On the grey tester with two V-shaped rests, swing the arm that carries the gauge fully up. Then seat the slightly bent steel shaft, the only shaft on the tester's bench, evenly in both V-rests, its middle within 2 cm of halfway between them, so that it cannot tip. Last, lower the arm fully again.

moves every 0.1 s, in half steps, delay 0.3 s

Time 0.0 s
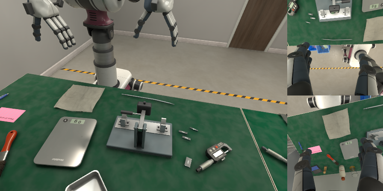C540 R413554400500600500595500469126t500425645i523574647m500574647r477574647e369456453 L512544393500600500405500531126t500576645i523426647m500426647r477426647e469439441

hold
Li500498499r500498499
Li500490495r500490495
Li500486493r500486493
Li500481489r500481489
Li500485491r500485491
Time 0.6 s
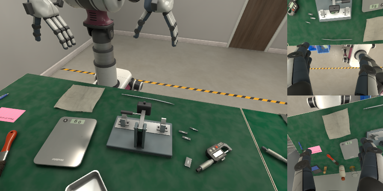C540 R413554400500600500595500469126t500425645i523574647m500574647r477574647e369456453 L512544393500600500405500531126t500576645i523423645m500426647r477423645e469439441

Li500488492r500488492
Li500491493r500491493
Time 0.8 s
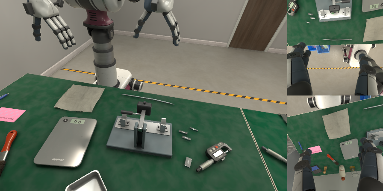C540 R413554400500600500595500469126t500425645i523574647m500574647r477574647e369456453 L512544393500600500405500531126t500576645i523412640m500426647r477412640e469439441

hold
Lt500499500m500501500
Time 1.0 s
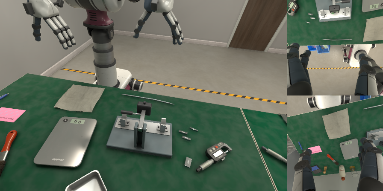C540 R413554400500600500595500469126t500425645i523574647m500574647r477574647e369456453 L512544393500600500405500531126t500576645i523405635m500426647r477405635e469439441

L499502497500498500500t500491500m500509500
L497506497499494502500t500488500m500512500
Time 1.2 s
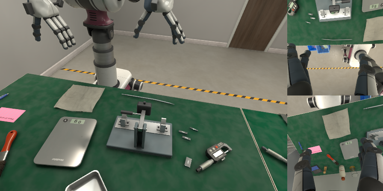C540 R413554400500600500595500469126t500425645i523574647m500574647r477574647e369456453 L512544393500600500405500531126t500576645i523400631m500426647r477400631e469439441

L495512491498488504500t500489500m500511500
L491518487498480505500t500491499m500511499
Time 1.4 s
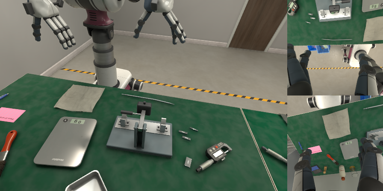C540 R413554400500600500595500469126t500425645i523574647m500574647r477574647e369456453 L512544393500600500405500531126t500575645i523398630m500427647r477398630e469439441

L487524481495474506500t500493500m500511500
L485528476494468508500t500494500m500511500
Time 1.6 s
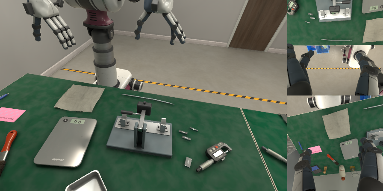C540 R413554400500600500595500469126t500425645i523574647m500574647r477574647e369456453 L512545393499600500404499528112t500566646i523398629m500436647r477398629e469440441

L485532476494466508500t500494500m500512499
L483532475494466508500t500493499m500512495
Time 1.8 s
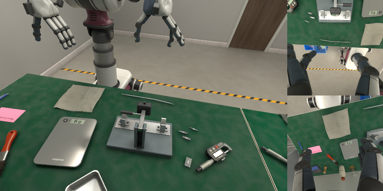C540 R413554400500600500595500469126t500425645i523574647m500574647r477574647e369456453 L511547391497600498402497520100t500561645i523398629m500443647r477398629e470440439

L481530474494464508500t500492499m500512489
L481528474493464510500t500491500m500513486
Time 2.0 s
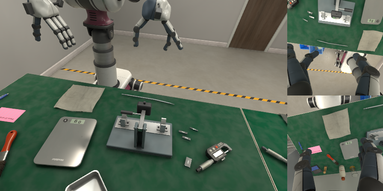C540 R413554400500600500595500469126t500425645i523574647m500574647r477574647e369456453 L509551387494600495400494505088t500557646i523398629m500452646r477398629e470442435

L480528476493464510500t500491498m500511489
L480528476493466510500t500491494m500504494
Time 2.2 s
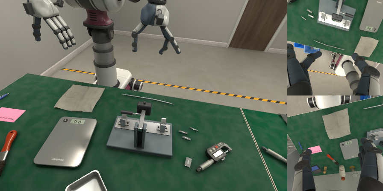C540 R413554400500600500595500469126t500425645i523574647m500574647r477574647e369456453 L506554385492599492401491492074t500553645i523398629m500461641r477398629e471444433

L480526476494466508500t500490491m500503498
L478524475494464508500t500490488m500503500
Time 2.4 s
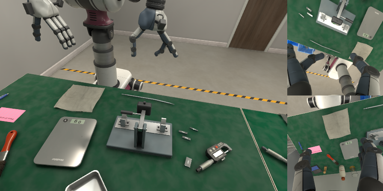C540 R413554400500600500595500469126t500425645i523574647m500574647r477574647e369456453 L504557382489599489403487479061t500548645i523398629m500469632r477398629e471445431

L476522476494464508500t500488489e493512486
L476522476493466510500t500492495m500501500e492512488
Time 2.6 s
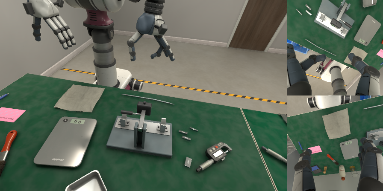C540 R413554400500600500595500469126t500425645i523574647m500574647r477574647e369456453 L503560380488598486406484470055t500543642i523398629m500470631r477398629e472446430

L476522476493466510500t500499502i500502502m500508497r500502502e496510489
L476520476494464508500t500505502i500499500m500501500r500499500
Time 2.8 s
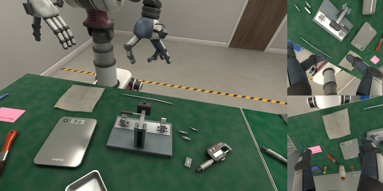C540 R413554400500600500595500469126t500425645i523574647m500574647r477574647e369456453 L500562377487598482412481458046t500536635i523398629m500472631r477398629e471447428

L473520477494464508500t500500498m500499501
L473520477493466510500t500498496
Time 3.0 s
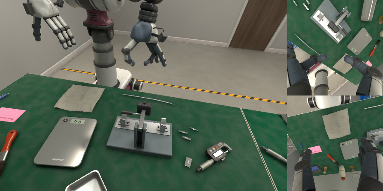C540 R413554400500600500595500469126t500425645i523574647m500574647r477574647e369456453 L497565374486597479418476447040t500531630i523398629m500473631r477398629e470449427

L476522476493466510500t500496497m500498500
L478524475494464508500
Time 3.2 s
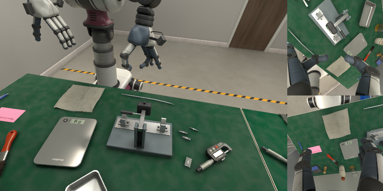C540 R413554400500600500595500469126t500425645i523574647m500574647r477574647e369456453 L495567372486596475427473437040t500533632i523398629m500476630r477398629e470450425

L479528473494464508500t500498500
L481532474494466508500e499522478
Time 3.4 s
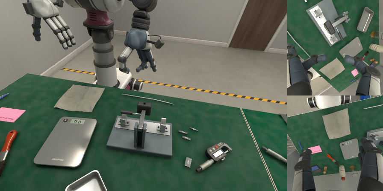C540 R413554400500600500595500469126t500425645i523574647m500574647r477574647e369456453 L492569369486595471437469429040t500531629i523398630m500474631r477398630e469451424

L488542473493466510500e498530471
L494550473493466510500
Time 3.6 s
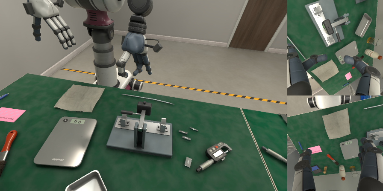C540 R413554400500600500595500469126t500425645i523574647m500574647r477574647e369456453 L490572366487594467448466422039t500530629i523398630m500473630r477398630e469452423

L501554474494468508500
L502552477495472506500
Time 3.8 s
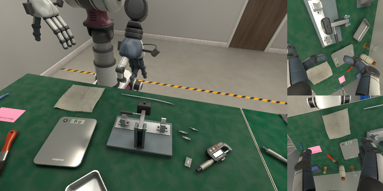C540 R413554400500600500595500469126t500425645i523574647m500574647r477574647e369456453 L488577362489592463463461416038t500529629i523398630m500473630r477398630e469456419

L504540482496478505500
L503526488497486503500
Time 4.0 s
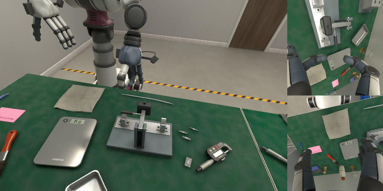C540 R413554400500600500595500469126t500425645i523574647m500574647r477574647e369456453 L488581360490591461472459413038t500529629i523398630m500473630r477398630e469459417

L502512495497492501500
L501506498
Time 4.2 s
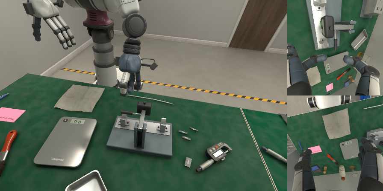C540 R413554400500600500595500469126t500425645i523574647m500574647r477574647e369456453 L488587358492591458482458411038t500529629i523398630m500473630r477398630e468464413

hold
hold
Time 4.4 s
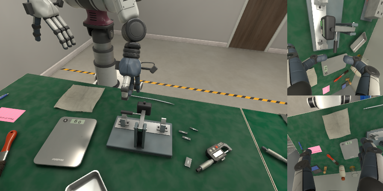C540 R413554400500600500595500469126t500425645i523574647m500574647r477574647e369456453 L488589357493590457486456411038t500529629i523398630m500473630r477398630e466468411

L500502500t500499500m500501500
L498514495t500495500m500505500
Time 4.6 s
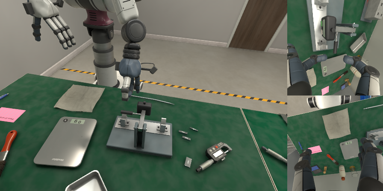C540 R413554400500600500595500469126t500425645i523574647m500574647r477574647e369456453 L488589357493590457487456411038t500529629i523398630m500473630r477398630e466468411

L497526488
L497536483m500505500
L497542481t500497500m500505500
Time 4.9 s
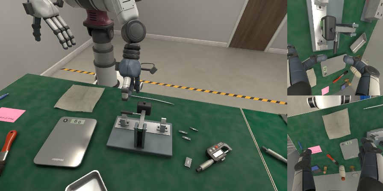C540 R413554400500600500595500469126t500425645i523574647m500574647r477574647e369456453 L488590356494590457487456411037t500529629i523398630m500474630r477398630e466469410

L497540481t500497500m500505500
L497536483m500505500
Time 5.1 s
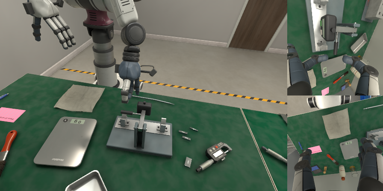C540 R413554400500600500595500469126t500425645i523574647m500574647r477574647e369456453 L488593355494590457486456411030t500526629i523398630m500477630r477398630e465473408

L497526488t500496499m500505500
L499518493t500496499m500505500
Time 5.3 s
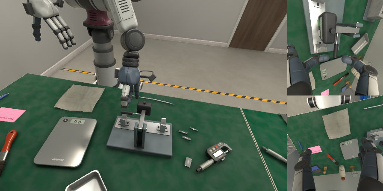C540 R413554400500600500595500469126t500425645i523574647m500574647r477574647e369456453 L488597353493590457486456411028t500525629i523398630m500479630r477398630e465475407

L500510496t500496499m500505500
L499506497t500496500m500505500
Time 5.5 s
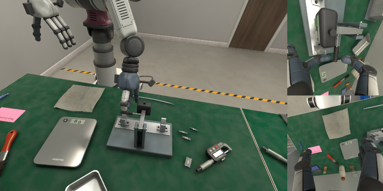C540 R413554400500600500595500469126t500425645i523574647m500574647r477574647e369456453 L487602351493590457486456411022t500523629i523398630m500483630r477398630e465480404

Lt500496500m500505500
Lt500496500m500505500
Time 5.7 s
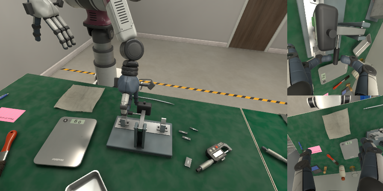C540 R413554400500600500595500469126t500425645i523574647m500574647r477574647e369456453 L487603351493590457487456411017t500520629i523398630m500486630r477398630e465481404

Lt500499499m500502499
Lt500496497i500501501m500507495r500501501
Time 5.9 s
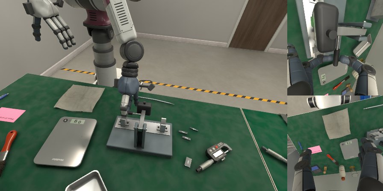C540 R413554400500600500595500469126t500425645i523574647m500574647r477574647e369456453 L487604350493590457487456411013t500519629i523398630m500488630r477398630e465481404

Lt500493495i500505504m500512492r500505504
Lt500492495i500508506m500513491r500508506
L500498500t500492496i500507505m500514492r500507505
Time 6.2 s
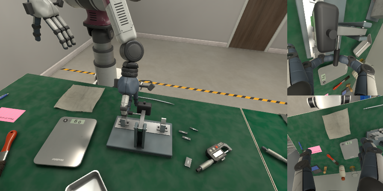C540 R413554400500600500595500469126t500425645i523574647m500574647r477574647e369456453 L487604350494590457487456411010t500518629i523398630m500489631r477398630e465481404

L500492500i500507505r500507505
L500486500t500492496i500507504r500507504
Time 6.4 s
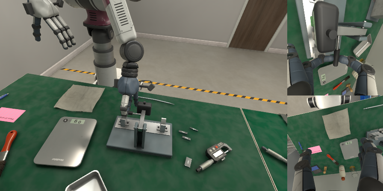C540 R413554400500600500595500469126t500425645i523574647m500574647r477574647e369456453 L487604350493590457486456411009t500517628i523402633m500490630r477402633e465482404

L499476497497500501500i500507504r500507504
L500466496496500500500i500507504r500507504
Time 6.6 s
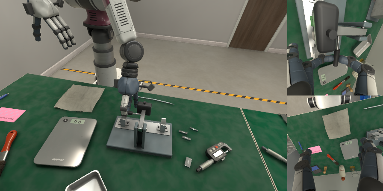C540 R413554400500600500595500469126t500425645i523574647m500574647r477574647e369456453 L487604350493590457486456411008t500516628i523406636m500490630r477406636e465482404

L499458488496500500500i500507504r500507504e498472514
L496454479495500502500i500507504r500507504e505470513
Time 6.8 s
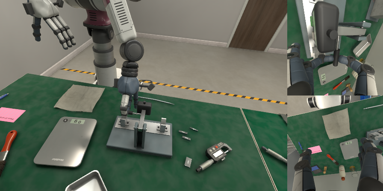C540 R413554400500600500595500469126t500425645i523574647m500574647r477574647e369456453 L487602350493590457486456411008t500516629i523411639m500490630r477411639e465480404

L496456470495500502500i500507503r500507503e515470511
L495462463493500501500e521474507
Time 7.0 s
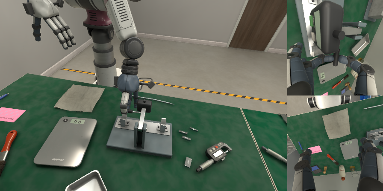C540 R413554400500600500595500469126t500425645i523574647m500574647r477574647e369456453 L487600350493589455487455412008t500516629i523414641m500490630r477414641e465478405

L494470455e523482504
L494478451496500500500m500514493e523494497
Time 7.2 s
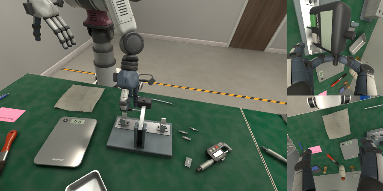C540 R413553400500600500595500469126t500425645i523574647m500574647r477574647e369456453 L487594348493588454487453413007t500515629i523419644m500490630r477419644e466474407

L493486453495500502500e520502494
L495492458493500501500m500513494e517506492
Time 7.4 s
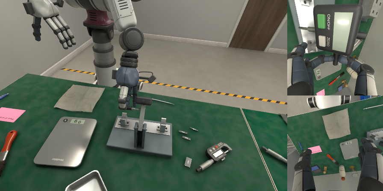C540 R413554400500600500595500469126t500425645i523574647m500574647r477574647e369456453 L486591345493587452487452414008t500515629i523422645m500490630r477422645e467472408

L496498465e512508492
L497500472
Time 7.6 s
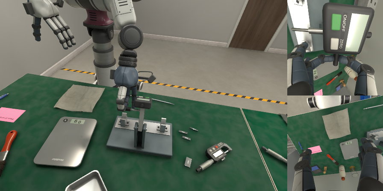C540 R413554400500600500595500469126t500425645i523574647m500574647r477574647e369456453 L485588339492587451487450414008t500517630i523423645m500491629r477423645e471471407

L496500479497498501500t500490493m500511496
L498500484
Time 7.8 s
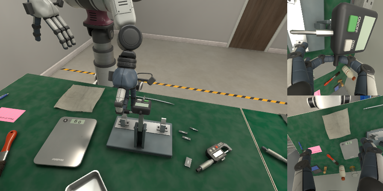C540 R413554400500600500595500469126t500425645i523574647m500574647r477574647e369456453 L485588336492586449487449415008t500517630i523423645m500491628r477423645e472472407

hold
hold
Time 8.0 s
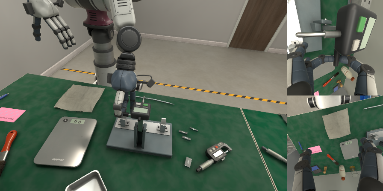C540 R413554400500600500595500469126t500425645i523574647m500574647r477574647e369456453 L485588333492586449487448415008t500517631i523423645m500491628r477423645e473473406

hold
Lt500492495m500508498
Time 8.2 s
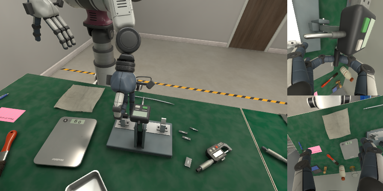C540 R413554400500600500595500469126t500425645i523574647m500574647r477574647e369456453 L484588332492585448488448416008t500517631i523423645m500491628r477423645e474473405

L500498500t500497498m500503499
Lt500501500m500499500
Lt500502500m500498500
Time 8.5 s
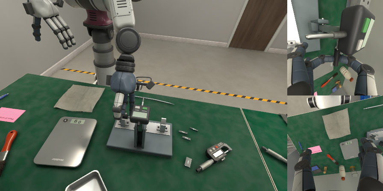C540 R413554400500600500595500469126t500425645i523574647m500574647r477574647e369456453 L484588332492585448488448416008t500517631i523423645m500491628r477423645e474473405

L500494504t500504500m500497500
L501486512t500505499m500496500
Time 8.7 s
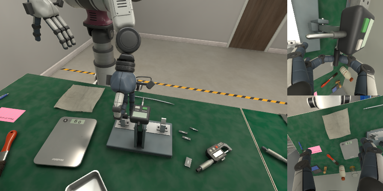C540 R413554400500600500595500469126t500425645i523574647m500574647r477574647e369456453 L484588332492585448488447416009t500517631i523423645m500490628r477423645e474473405

L506478525503500499500t500503499i500489494m500494501r500489494
L511476540505500498500t500501499i500483491m500495502r500483491
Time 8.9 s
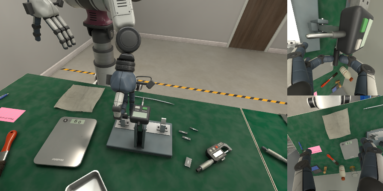C540 R413554400500600500595500469126t500425645i523574647m500574647r477574647e369456453 L484587332492585448488447416012t500519631i523423645m500489628r477423645e474473406

L518484561512500499500t500499499m500496502
L524494577518500499500i500486491r500486491e532460521
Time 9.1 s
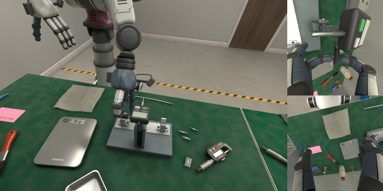C540 R413554400500600500595500469126t500425645i523574647m500574647r477574647e369456453 L485585334493585448488448416018t500522630i523421644m500486628r477421644e474470407

L528508588523500497500i500490492r500490492
L531522595526502496500t500499500i500493494r500493494
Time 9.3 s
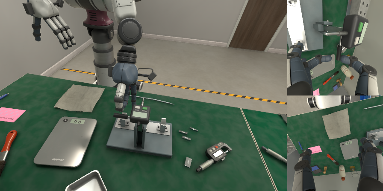C540 R413554400500600500595500469126t500425645i523574647m500574647r477574647e369456453 L487583340493587451487451414021t500522630i523408638m500483630r477408638e475466410

L533532596526502496500
L537538593524500495500i500498498r500498498
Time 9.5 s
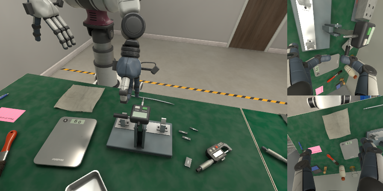C540 R413554400500600500595500469126t500425645i523574647m500574647r477574647e369456453 L490583350494591458487458410021t500521629i523400632m500482630r477400632e479462412

L538546590524502495500
L539552588521502496500e519522482
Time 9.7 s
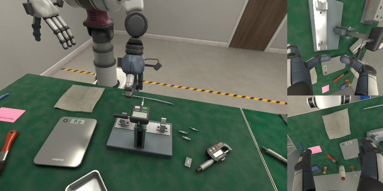C540 R413554400500600500595500469126t500425645i523574647m500574647r477574647e369456453 L492585357494593465486464408021t500521629i523401633m500482630r477401633e481461412

L538556585519502497500i500497498r500497498e522528479
L539558584517504497500e516536474
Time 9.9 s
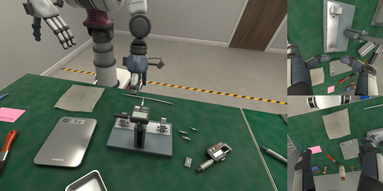C540 R413554400500600500595500469126t500425645i523574647m500574647r477574647e369456453 L497591370496597475485474405020t500520629i523402633m500482630r477402633e484461412

L539558584517504497500i500496496r500496496e502546470
L538558581517504497500i500497497r500497497e492552468
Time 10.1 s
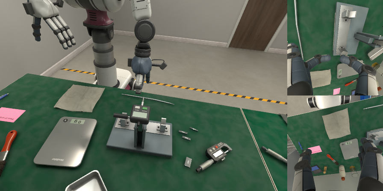C540 R413554400500600500595500469126t500425645i523574647m500574647r477574647e369456453 L501595377497598480484479403020t500520629i523402633m500482630r477402634e486463411

L537560578517502497500
L534560570514502498500
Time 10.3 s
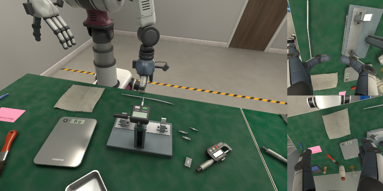C540 R413554400500600500595500469126t500425645i523574647m500574647r477574647e369456453 L505601386498599486482485403020t500520629i523400632m500482630r477400632e487466408

L528556559512502499500
L520548542510502498500
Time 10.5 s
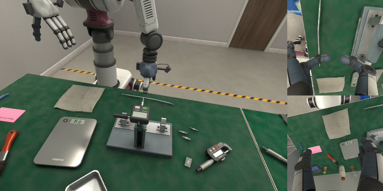C540 R413554400500600500595500469126t500425645i523574647m500574647r477574647e369456453 L510609396499600493481493402020t500520629i523398630m500482630r477398630e486475403

L512536523
L505524509
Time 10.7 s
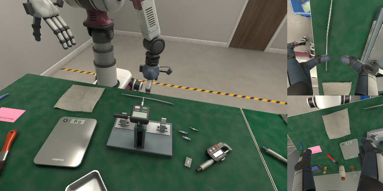C540 R413554400500600500595500469126t500425645i523574647m500574647r477574647e369456453 L513616403499600498480497402020t500520629i523398629m500482630r477398629e486483400

L499512502
hold
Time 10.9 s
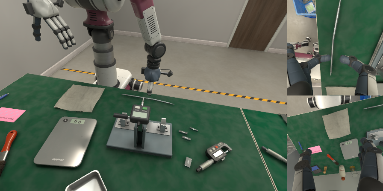C540 R413554400500600500595500469126t500425645i523574647m500574647r477574647e369456453 L514619406500600500480500402020t500520629i523398629m500482630r477398629e486486398

L500500500
hold
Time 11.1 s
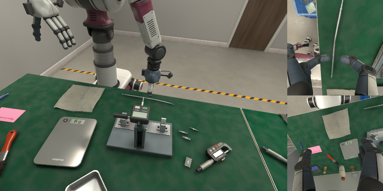C540 R413554400500600500595500469126t500425645i523574647m500574647r477574647e369456453 L515621406500600500480500402020t500520629i523398629m500482630r477398629e486489397

L500502500
L495508502
L490518507
L487536509
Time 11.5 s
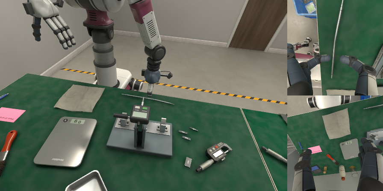C540 R413554400500600500595500469126t500425645i523574647m500574647r477574647e369456453 L515621406500600500480500402020t500520629i523398629m500482630r477398629e485490397

L486550511
L490550508
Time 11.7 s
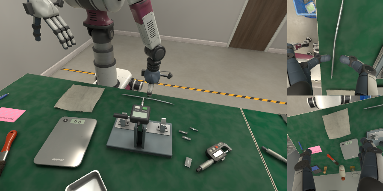C540 R413554400500600500595500469126t500425645i523574647m500574647r477574647e369456453 L514623407500600500480500402020t500520629i523398629m500482630r477398629e484492397

L496542505
L497528501
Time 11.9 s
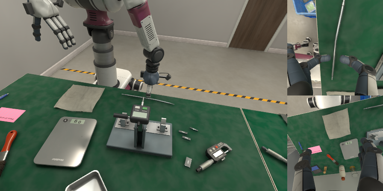C540 R413554400500600500595500469126t500425645i523574647m500574647r477574647e369456453 L513626407500600500480500402020t500520629i523398629m500482630r477398629e483495396

L500514500
hold
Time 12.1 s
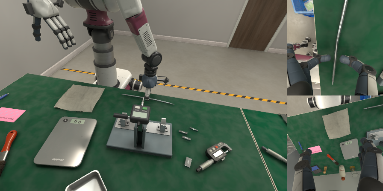C540 R413554400500600500595500469126t500425645i523574647m500574647r477574647e369456453 L512632409500600500480500402020t500520629i523398629m500482630r477398629e480503395

hold
hold
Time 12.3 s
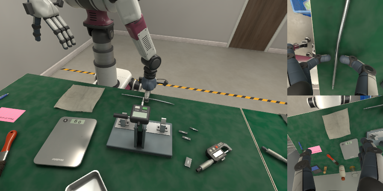C540 R413554400500600500595500469126t500425645i523574647m500574647r477574647e369456453 L511635409500600500480500402020t500520629i523398629m500482630r477398629e480505395

Lt500495500m500504500
hold
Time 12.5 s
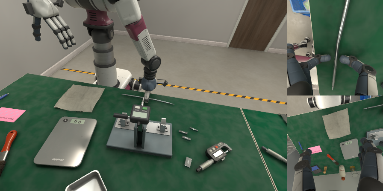C540 R413554400500600500595500469126t500425645i523574647m500574647r477574647e369456453 L511635409500600500480500402020t500520629i523398629m500482630r477398629e480505395

Lm500505500
L500500500t500496500m500504500
Lm500504500
Lt500497500m500504500
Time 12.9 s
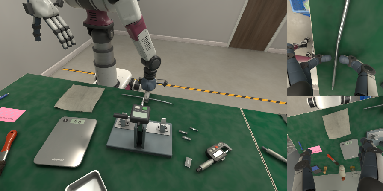C540 R413554400500600500595500469126t500425645i523574647m500574647r477574647e369456453 L512635409500600500480500402016t500518629i523398629m500484630r477398629e480505395

L502502501t500497500m500504500
Lt500496500m500504500
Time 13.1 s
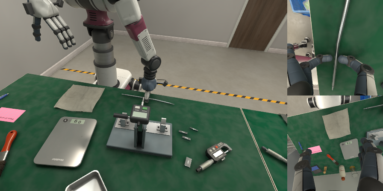C540 R413554400500600500595500469126t500425645i523574647m500574647r477574647e369456453 L511635408500600500480500402011t500516629i523398629m500487630r477398629e480505395

Lt500496500m500504500
Lt500501500m500500501
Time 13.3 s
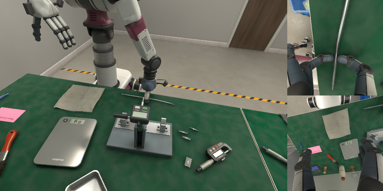C540 R413554400500600500595500469126t500425645i523574647m500574647r477574647e369456453 L511635408500600500480500402008t500514629i523398629m500489630r477398629e480505395

L500500500t500498498i500502501m500505497r500502501
Li500504504r500504504
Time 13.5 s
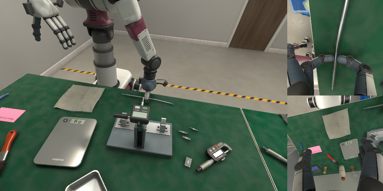C540 R413554400500600500595500469126t500425645i523574647m500574647r477574647e369456453 L511635408500600500480500402004t500513629i523398629m500491630r477398629e480505395

L500502500t500497498
Lt500497499i500504504m500504498r500504504
Li500502502r500502502
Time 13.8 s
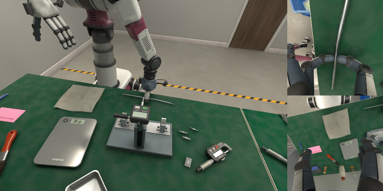C540 R413554400500600500595500469126t500425645i523574647m500574647r477574647e369456453 L512635408500600500480500402002t500513628i523399631m500492630r477399631e480505395

hold
hold
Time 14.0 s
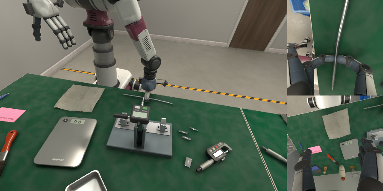C540 R413554400500600500595500469126t500425645i523574647m500574647r477574647e369456453 L512635409500600500480500402002t500512628i523401632m500492630r477401632e480505395

L500498500
L500494500
L500486500
L501480498m500505498
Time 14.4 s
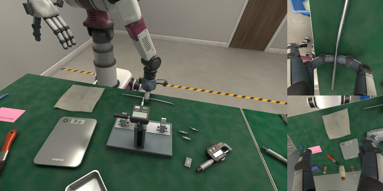C540 R413554400500600500595500469126t500425645i523574647m500574647r477574647e369456453 L512635409500600500480500402002t500512628i523402634m500492630r477402634e480505395

L499468493t500496498i500501500m500506497r500501500
L497456483i500501501m500507496r500501501
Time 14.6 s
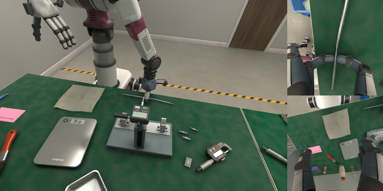C540 R413554400500600500595500469126t500425645i523574647m500574647r477574647e369456453 L512634409500600500480500402002t500512629i523402634m500492630r477402634e480503395

L495446467t500495497i500501501m500508495r500501501
L493438453m500509495
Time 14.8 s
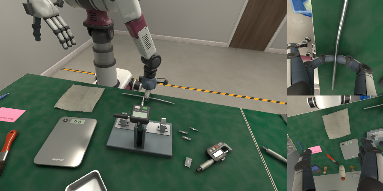C540 R413554400500600500595500469126t500425645i523574647m500574647r477574647e369456453 L512632408500600500480500402002t500512629i523402634m500492630r477402634e480502395

L491438443t500494497i500501500m500510494r500501500e573412528
L492444439i500502501r500502501e537434525
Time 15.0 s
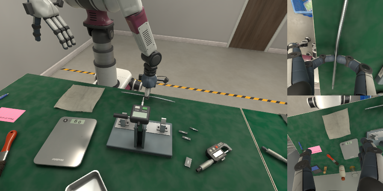C540 R413554400500600500595500469126t500425645i523574647m500574647r477574647e369456453 L511628407500600500480500402002t500512629i523405636m500492630r477405636e482496396

L496456450t500493496i500502501m500511493r500502501e486464516
L497468468t500492495i500506504m500512492r500506504e457486507
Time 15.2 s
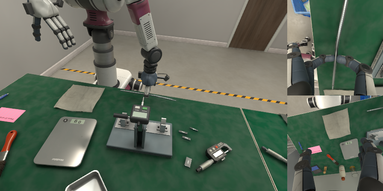C540 R413554400500600500595500469126t500425645i523574647m500574647r477574647e369456453 L510619400500600500480500402002t500512629i523404635m500492631r477404635e491482400

L498482486e468496503
Lt500491495i500507504m500514491r500507504e487500501
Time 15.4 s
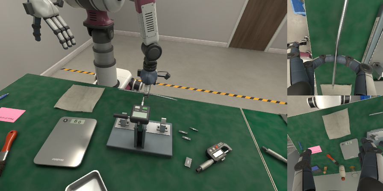C540 R413554400500600500595500469126t500425645i523574647m500574647r477574647e369456453 L510614394500600500480500402002t500512629i523406636m500493631r477406636e490478401

hold
Lt500490494i500505503m500515490r500505503
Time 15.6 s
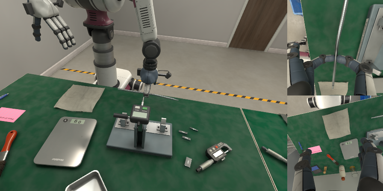C540 R413554400500600500595500469126t500425645i523574647m500574647r477574647e369456453 L509611392500600500480500402002t500512629i523408637m500492631r477408637e487477402

Li500506503m500516489r500506503
hold
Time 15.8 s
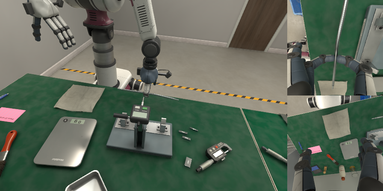C540 R413554400500600500595500469126t500425645i523574647m500574647r477574647e369456453 L509611391500600500480500402002t500512629i523412640m500492631r477412640e486477402

L498500495
L498500484497500501500i500503501m500517489r500503501
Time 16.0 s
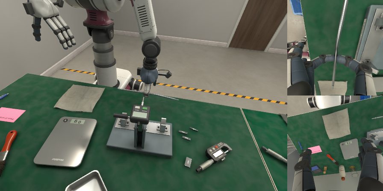C540 R413554400500600500595500469126t500425645i523574647m500574647r477574647e369456453 L509611391500600500480500402001t500512629i523416642m500492631r477416642e486477402

L495500467493498501500
L493498448490496502500
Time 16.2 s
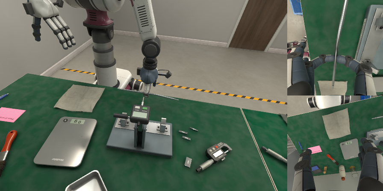C540 R413554400500600500595500469126t500425645i523574647m500574647r477574647e369456453 L509611391500600500480500402001t500512629i523419643m500492631r477419643e486477402

L491498432488496503500
L489498418483494503500
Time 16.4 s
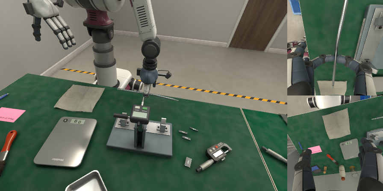C540 R413554400500600500595500469126t500425645i523574647m500574647r477574647e369456453 L509611390500600499480499402001t500512629i523420644m500492631r477420644e485478402

L489500414482494505500
L488500415482494505500
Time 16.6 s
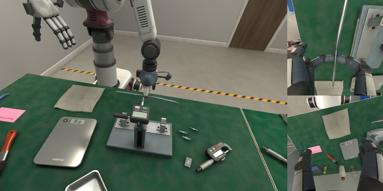C540 R413554400500600500595500469126t500425645i523574647m500574647r477574647e369456453 L508611383499600495482495402001t500512629i523422644m500493631r477422644e484479401

L488504424482494505500
L491512437486496502500
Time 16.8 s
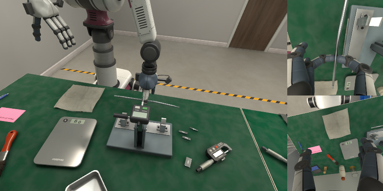C540 R413554400500600500595500469126t500425645i523574647m500574647r477574647e369456453 L507611376498599490483490402001t500512629i523422645m500493631r477422645e485479401

L496522456490496502500
L497528477
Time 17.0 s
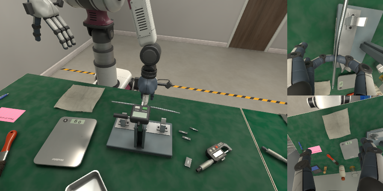C540 R413554400500600500595500469126t500425645i523574647m500574647r477574647e369456453 L506611367496599484486484402001t500512629i523422645m500493631r477422645e485481400

L500528491
L499522497
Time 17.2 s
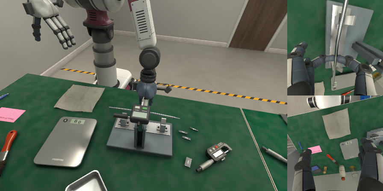C540 R413554400500600500595500469126t500425645i523574647m500574647r477574647e369456453 L504613358495597478488478403001t500512629i523422645m500493631r477422645e488485399

L500516500
L500508500
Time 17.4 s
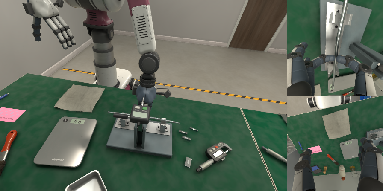C540 R413554400500600500595500469126t500425645i523574647m500574647r477574647e369456453 L504616357495597477489477403001t500512629i523422645m500493631r477422645e489488398

hold
hold
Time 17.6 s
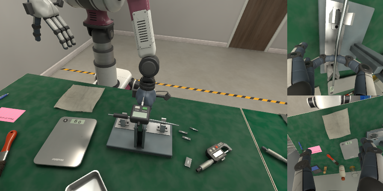C540 R413554400500600500595500469126t500425645i523574647m500574647r477574647e369456453 L504618356495597477489477403001t500512629i523422645m500493631r477422645e490489397

Lt500492495m500513491
Lt500497499m500505498
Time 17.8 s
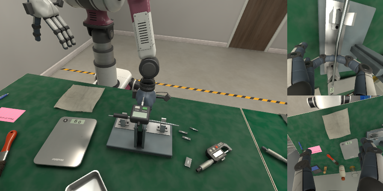C540 R413554400500600500595500469126t500425645i523574647m500574647r477574647e369456453 L504619356495597477489476404001t500512629i523422645m500493631r477422645e490489397

Lt500501500m500499500
L500500500t500502500m500498500
L499494502t500504500m500496500
L498486504t500505500m500495500
L496470505497500501500t500511500i500489494m500487500r500489494e500472509
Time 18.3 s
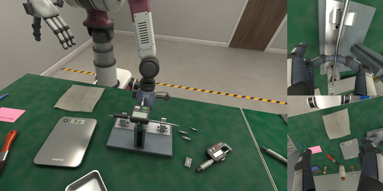C540 R413554400500600500595500469126t500425645i523574647m500574647r477574647e369456453 L504619356495597477489476404002t500512629i523422645m500492631r477422645e491489397

L493454506496502500500t500515501i500483491m500483500r500483491
L483438503491502500500t500512501i500485491r500485491
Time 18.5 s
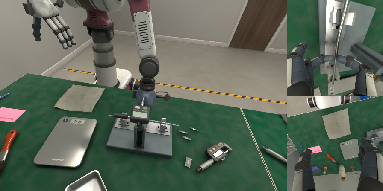C540 R413554400500600500595500469126t500425645i523574647m500574647r477574647e369456453 L504618357495597477489476403006t500514629i523422645m500490631r477422645e491489397

L473428501487502501500i500488492m500493499r500488492e512430532
L461420498482502501500t500503500i500491493r500491493e458432534
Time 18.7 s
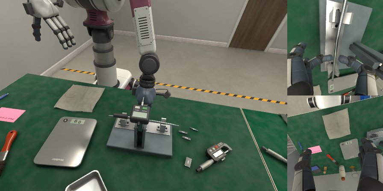C540 R413554400500600500595500469126t500425645i523574647m500574647r477574647e369456453 L503613357494597475488475404024t500522629i523412640m500480631r477412640e491483399

L456418491480502500500e416442535
L454420481480502500500t500500499i500497497r500497497
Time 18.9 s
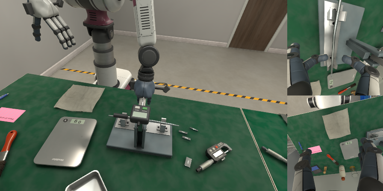C540 R413554400500600500595500469126t500425645i523574647m500574647r477574647e369456453 L501607357494596472488471405035t500527630i523406636m500474631r477406636e493480401

L458426472482502501500i500498498r500498498
L467436457482500501500i500497497r500497497
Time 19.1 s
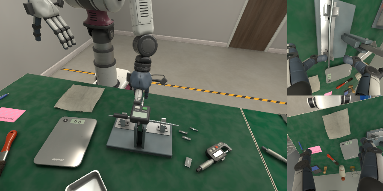C540 R413554400500600500595500469126t500425645i523574647m500574647r477574647e369456453 L497598357494593465487465407037t500529630i523399631m500473630r477399631e489472404

L472446446484500502500
L477458444488500501500
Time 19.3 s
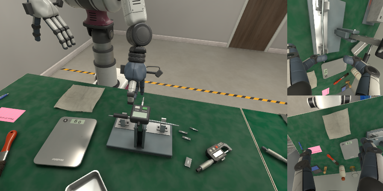C540 R413554400500600500595500469126t500425645i523574647m500574647r477574647e369456453 L492590354493591458486458410037t500529629i523400631m500473630r477400631e480467408

L486468448493500501500
L491478461495500502500
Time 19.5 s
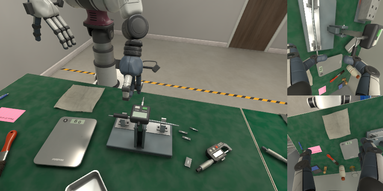C540 R413554400500600500595500469126t500425645i523574647m500574647r477574647e369456453 L489583349493588453487452413037t500529629i523400631m500473630r477400631e476463412

L495486476
L496494489
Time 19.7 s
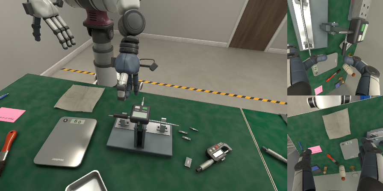C540 R413554400500600500595500469126t500425645i523574647m500574647r477574647e369456453 L486578342493586449487449415037t500529629i523400631m500473630r477400631e479461413

hold
hold
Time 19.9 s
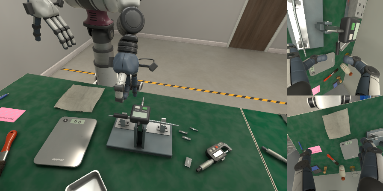C540 R413554400500600500595500469126t500425645i523574647m500574647r477574647e369456453 L486577339492585448487448416037t500529629i523400631m500473630r477400631e480461413

L500500500
L501502498t500496500i500498498m500504500r500497498
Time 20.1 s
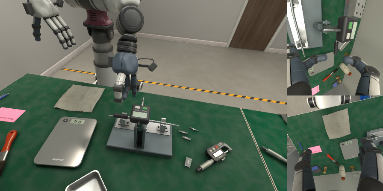C540 R413554400500600500595500469126t500425645i523574647m500574647r477574647e369456453 L485576339492585448487448416037t500529629i523400631m500473630r477400631e482460413

L499510493t500495500m500505500
L497520488
L497530483t500497500i500497497m500505500
L498532479t500497500m500505500
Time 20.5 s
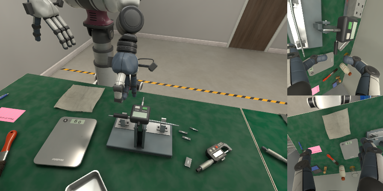C540 R413554400500600500595500469126t500425645i523574647m500574647r477574647e369456453 L485576338492585448487448416036t500528629i523400631m500474630r477399631e482461412

L498532479m500505500
L497528481t500497500m500505500
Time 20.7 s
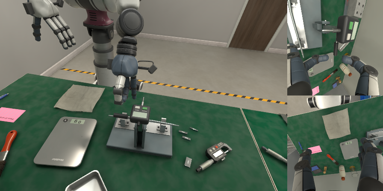C540 R413554400500600500595500469126t500425645i523574647m500574647r477574647e369456453 L485578337492585448487448416030t500525629i523401632m500477630r477398630e482462411

L497522488t500496500m500505500
L499514493t500496500m500505500
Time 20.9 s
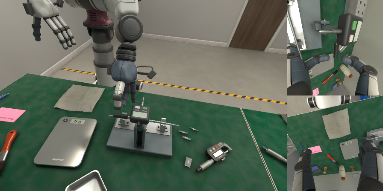C540 R413554400500600500595500469126t500425645i523574647m500574647r477574647e369456453 L485582335492585448487448416026t500524629i523401632m500480630r477398629e481466409

L500506496t500496500m500505500
L500502496t500496500m500505501
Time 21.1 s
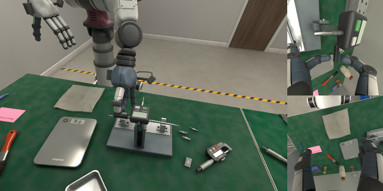C540 R413554400500600500595500469126t500425645i523574647m500574647r477574647e369456453 L485585333492585448487448416020t500522629i523401632m500484630r477397629e481470406

Lt500496499m500505500
Lt500495500m500499500
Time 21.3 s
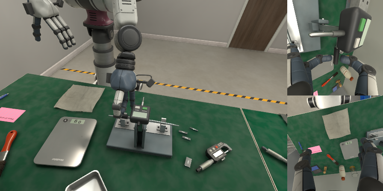C540 R413554400500600500595500469126t500425645i523574647m500574647r477574647e369456453 L484587332492585448487448416016t500520629i523401632m500486630r477397629e480471406

Lt500500499m500501499
Lt500498498i500498498m500506497r500502502
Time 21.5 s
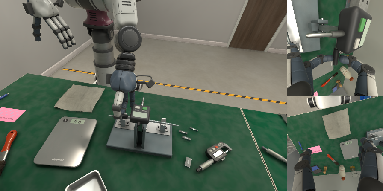C540 R413554400500600500595500469126t500425645i523574647m500574647r477574647e369456453 L484587332492585448487448416012t500518629i523401632m500489631r477397629e481471405

Lt500495496i500501500m500512493r500506505
Lt500492495i500504503m500515491
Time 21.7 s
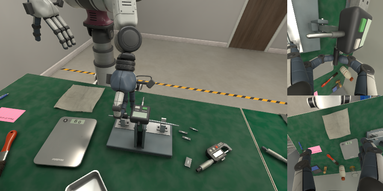C540 R413554400500600500595500469126t500425645i523574647m500574647r477574647e369456453 L484587332492585448487448416010t500516629i523401632m500488631r477397629e481471405

L500500500i500505504m500514492r500506505
L500498504i500504503m500514492r500506505
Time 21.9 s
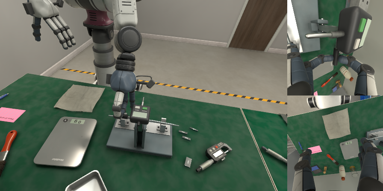C540 R413554400500600500595500469126t500425645i523574647m500574647r477574647e369456453 L484587332492585448487448416009t500516629i523402633m500490630r477398630e481471405

L501498512i500502502r500507505
L504498521t500492496i500502501r500507505
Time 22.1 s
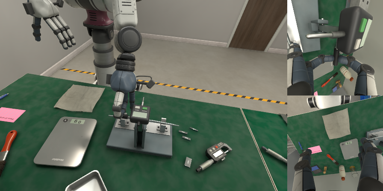C540 R413554400500600500595500469126t500425645i523574647m500574647r477574647e369456453 L484587332492585448487448416007t500515628i523407637m500490630r477403633e480471405

L505498533503500499500i500502501r500507504
L506504540505500498500r500506504
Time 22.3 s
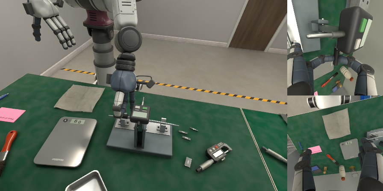C540 R413554400500600500595500469126t500425645i523574647m500574647r477574647e369456453 L484587332492585448487448416007t500515628i523409639m500491630r477406636e480471406

L506512545507500499500m500514491r500505503
L508522545507500499500r500505502
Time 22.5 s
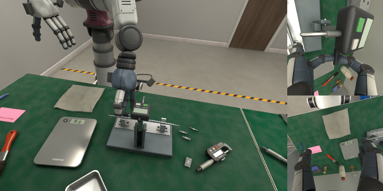C540 R413554400500600500595500469126t500425645i523574647m500574647r477574647e369456453 L485587336492585449487448416007t500516628i523413641m500491631r477411640e477470407

L507528543m500515490r500502501
L506534536504500500500t500493497r500503501
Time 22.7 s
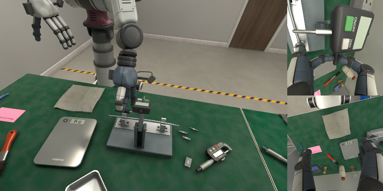C540 R413554400500600500595500469126t500425645i523574647m500574647r477574647e369456453 L486588340493587450487450414007t500515628i523415643m500490631r477414642e475469408

L505536528507500499500m500516488r500504502
L504538521507500499500
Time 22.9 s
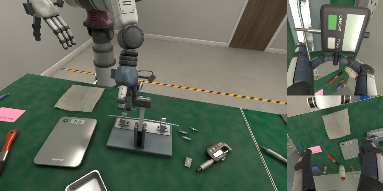C540 R413554400500600500595500469126t500425645i523574647m500574647r477574647e369456453 L486590344493587452487451414007t500515628i523415643m500490632r477417643e474470408

L502536516
L500530509504500500500t500494498m500517486r500502501
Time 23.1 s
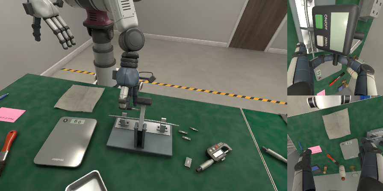C540 R413554400500600500595500469126t500425645i523574647m500574647r477574647e369456453 L487594347493588453487452413008t500515627i523415643m500489633r477418643e470472407

L501524507
L500516504503500499500
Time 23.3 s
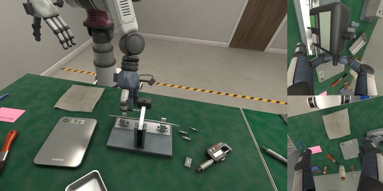C540 R413554400500600500595500469126t500425645i523574647m500574647r477574647e369456453 L487599350493589455486454412008t500515627i523415643m500489633r477421645e468476405

L501510503503500499500
L499504502
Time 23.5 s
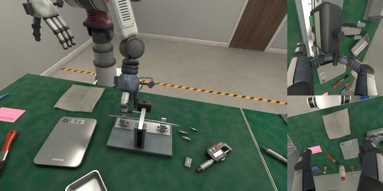C540 R413554400500600500595500469126t500425645i523574647m500574647r477574647e369456453 L487601350493589456486455412007t500515627i523415643m500489633r477422645e469478404

hold
hold
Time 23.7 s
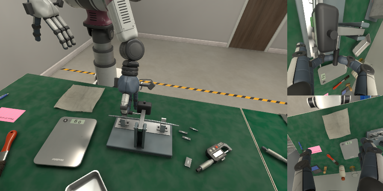C540 R413554400500600500595500469126t500425645i523574647m500574647r477574647e369456453 L487603350494590456486456411008t500515627i523415643m500489633r477422645e469479404

Lt500494499m500518485
Lt500496499i500497498m500514489
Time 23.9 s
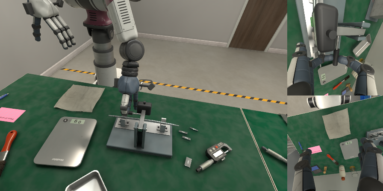C540 R413554400500600500595500469126t500425645i523574647m500574647r477574647e369456453 L487603350493590456486456411008t500515627i523415643m500489633r477422645e469480404

Lt500499500i500499499m500505497
L500498500t500501500i500499500m500499500
Lt500502500m500498500
L500498500t500503500i500498499m500497499
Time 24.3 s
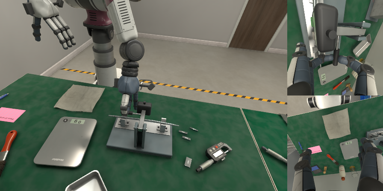C540 R413554400500600500595500469126t500425645i523574647m500574647r477574647e369456453 L487603350494590456486456411008t500515627i523416643m500489633r477422645e469480404

L499494502t500505500m500496499
L499486506t500512501i500491494m500487499r500488493
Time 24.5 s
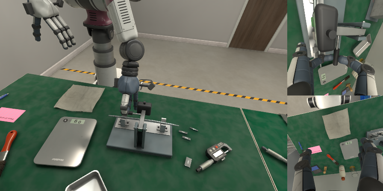C540 R413554400500600500595500469126t500425645i523574647m500574647r477574647e369456453 L487603351494590457486456411010t500516627i523417644m500488633r477422645e469479404

L501472513t500517505i500489492m500480500r500486492
L502460521t500518511i500492494m500479507r500484490
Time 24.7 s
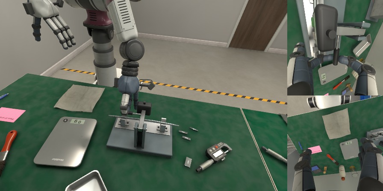C540 R413554400500600500595500469126t500425645i523574647m500574647r477574647e369456453 L487603351494590457486456411013t500517627i523415643m500487633r477422645e469479404

L501448531t500513508i500490492r500486490
L500438539t500508504m500493504r500490492
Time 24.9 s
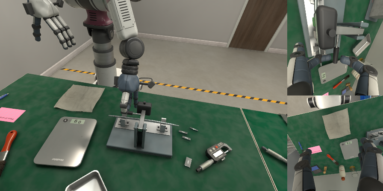C540 R413554400500600500595500469126t500425645i523574647m500574647r477574647e369456453 L487600352494590457486456411032t500526629i523409639m500476632r477413641e469476405

L498432548t500504501r500493495
L497432551i500493494
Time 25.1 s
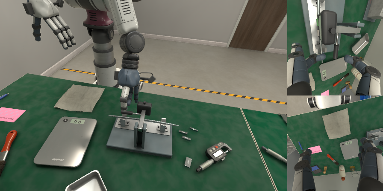C540 R413554400500600500595500469126t500425645i523574647m500574647r477574647e369456453 L487596354494590457486456411050t500534635i523408638m500466637r477407636e469474406

L495442546i500496496
L495452540i500496497
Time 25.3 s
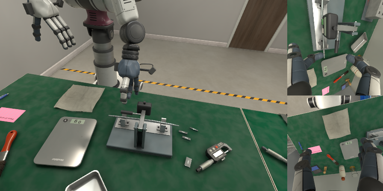C540 R413554400500600500595500469126t500425645i523574647m500574647r477574647e369456453 L487589359494590456486456411058t500538636i523403634m500462639r477400631e469467410

L497468527
L497480516
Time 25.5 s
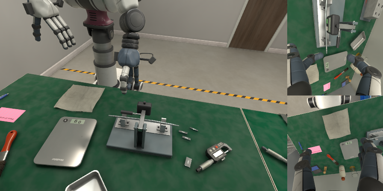C540 R413554400500600500595500469126t500425645i523574647m500574647r477574647e369456453 L487580365494590456486456411060t500540638i523399631m500462639r477398629e468457419

L499492506
L501498503
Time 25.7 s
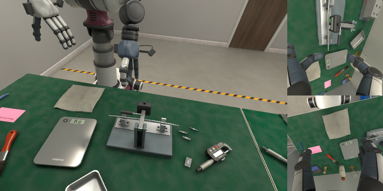C540 R413554400500600500595500469126t500425645i523574647m500574647r477574647e369456453 L486576369494590456486456411060t500540637i523398630m500462639r477398630e469453423

hold
L500500500
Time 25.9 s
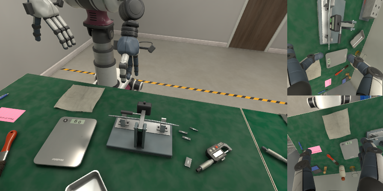C540 R413554400500600500595500469126t500425645i523574647m500574647r477574647e369456453 L486575369494590456486456411060t500540637i523398629m500462639r477398630e469452423

hold
hold
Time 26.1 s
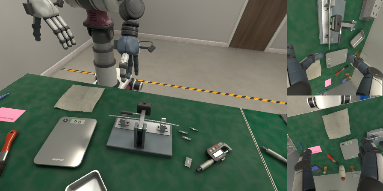C540 R413554400500600500595500469126t500425645i523574647m500574647r477574647e369456453 L486575370494590457486456411060t500540637i523398629m500462639r477398630e469452424

hold
hold
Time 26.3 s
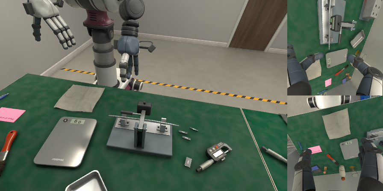C540 R413554400500600500595500469126t500425645i523574647m500574647r477574647e369456453 L486575370494590457486456411060t500540637i523398629m500462639r477398630e469452424

hold
hold
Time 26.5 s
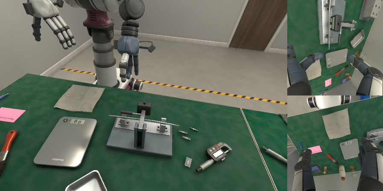C540 R413554400500600500595500469126t500425645i523574647m500574647r477574647e369456453 L486575370494590457486456411060t500540637i523398629m500462639r477398630e469452424

hold
hold
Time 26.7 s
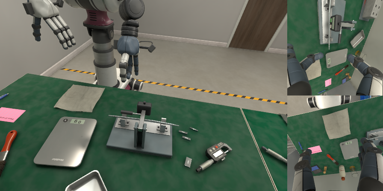C540 R413554400500600500595500469126t500425645i523574647m500574647r477574647e369456453 L486575370494590457486456411060t500540637i523398629m500462639r477398630e469452424

done
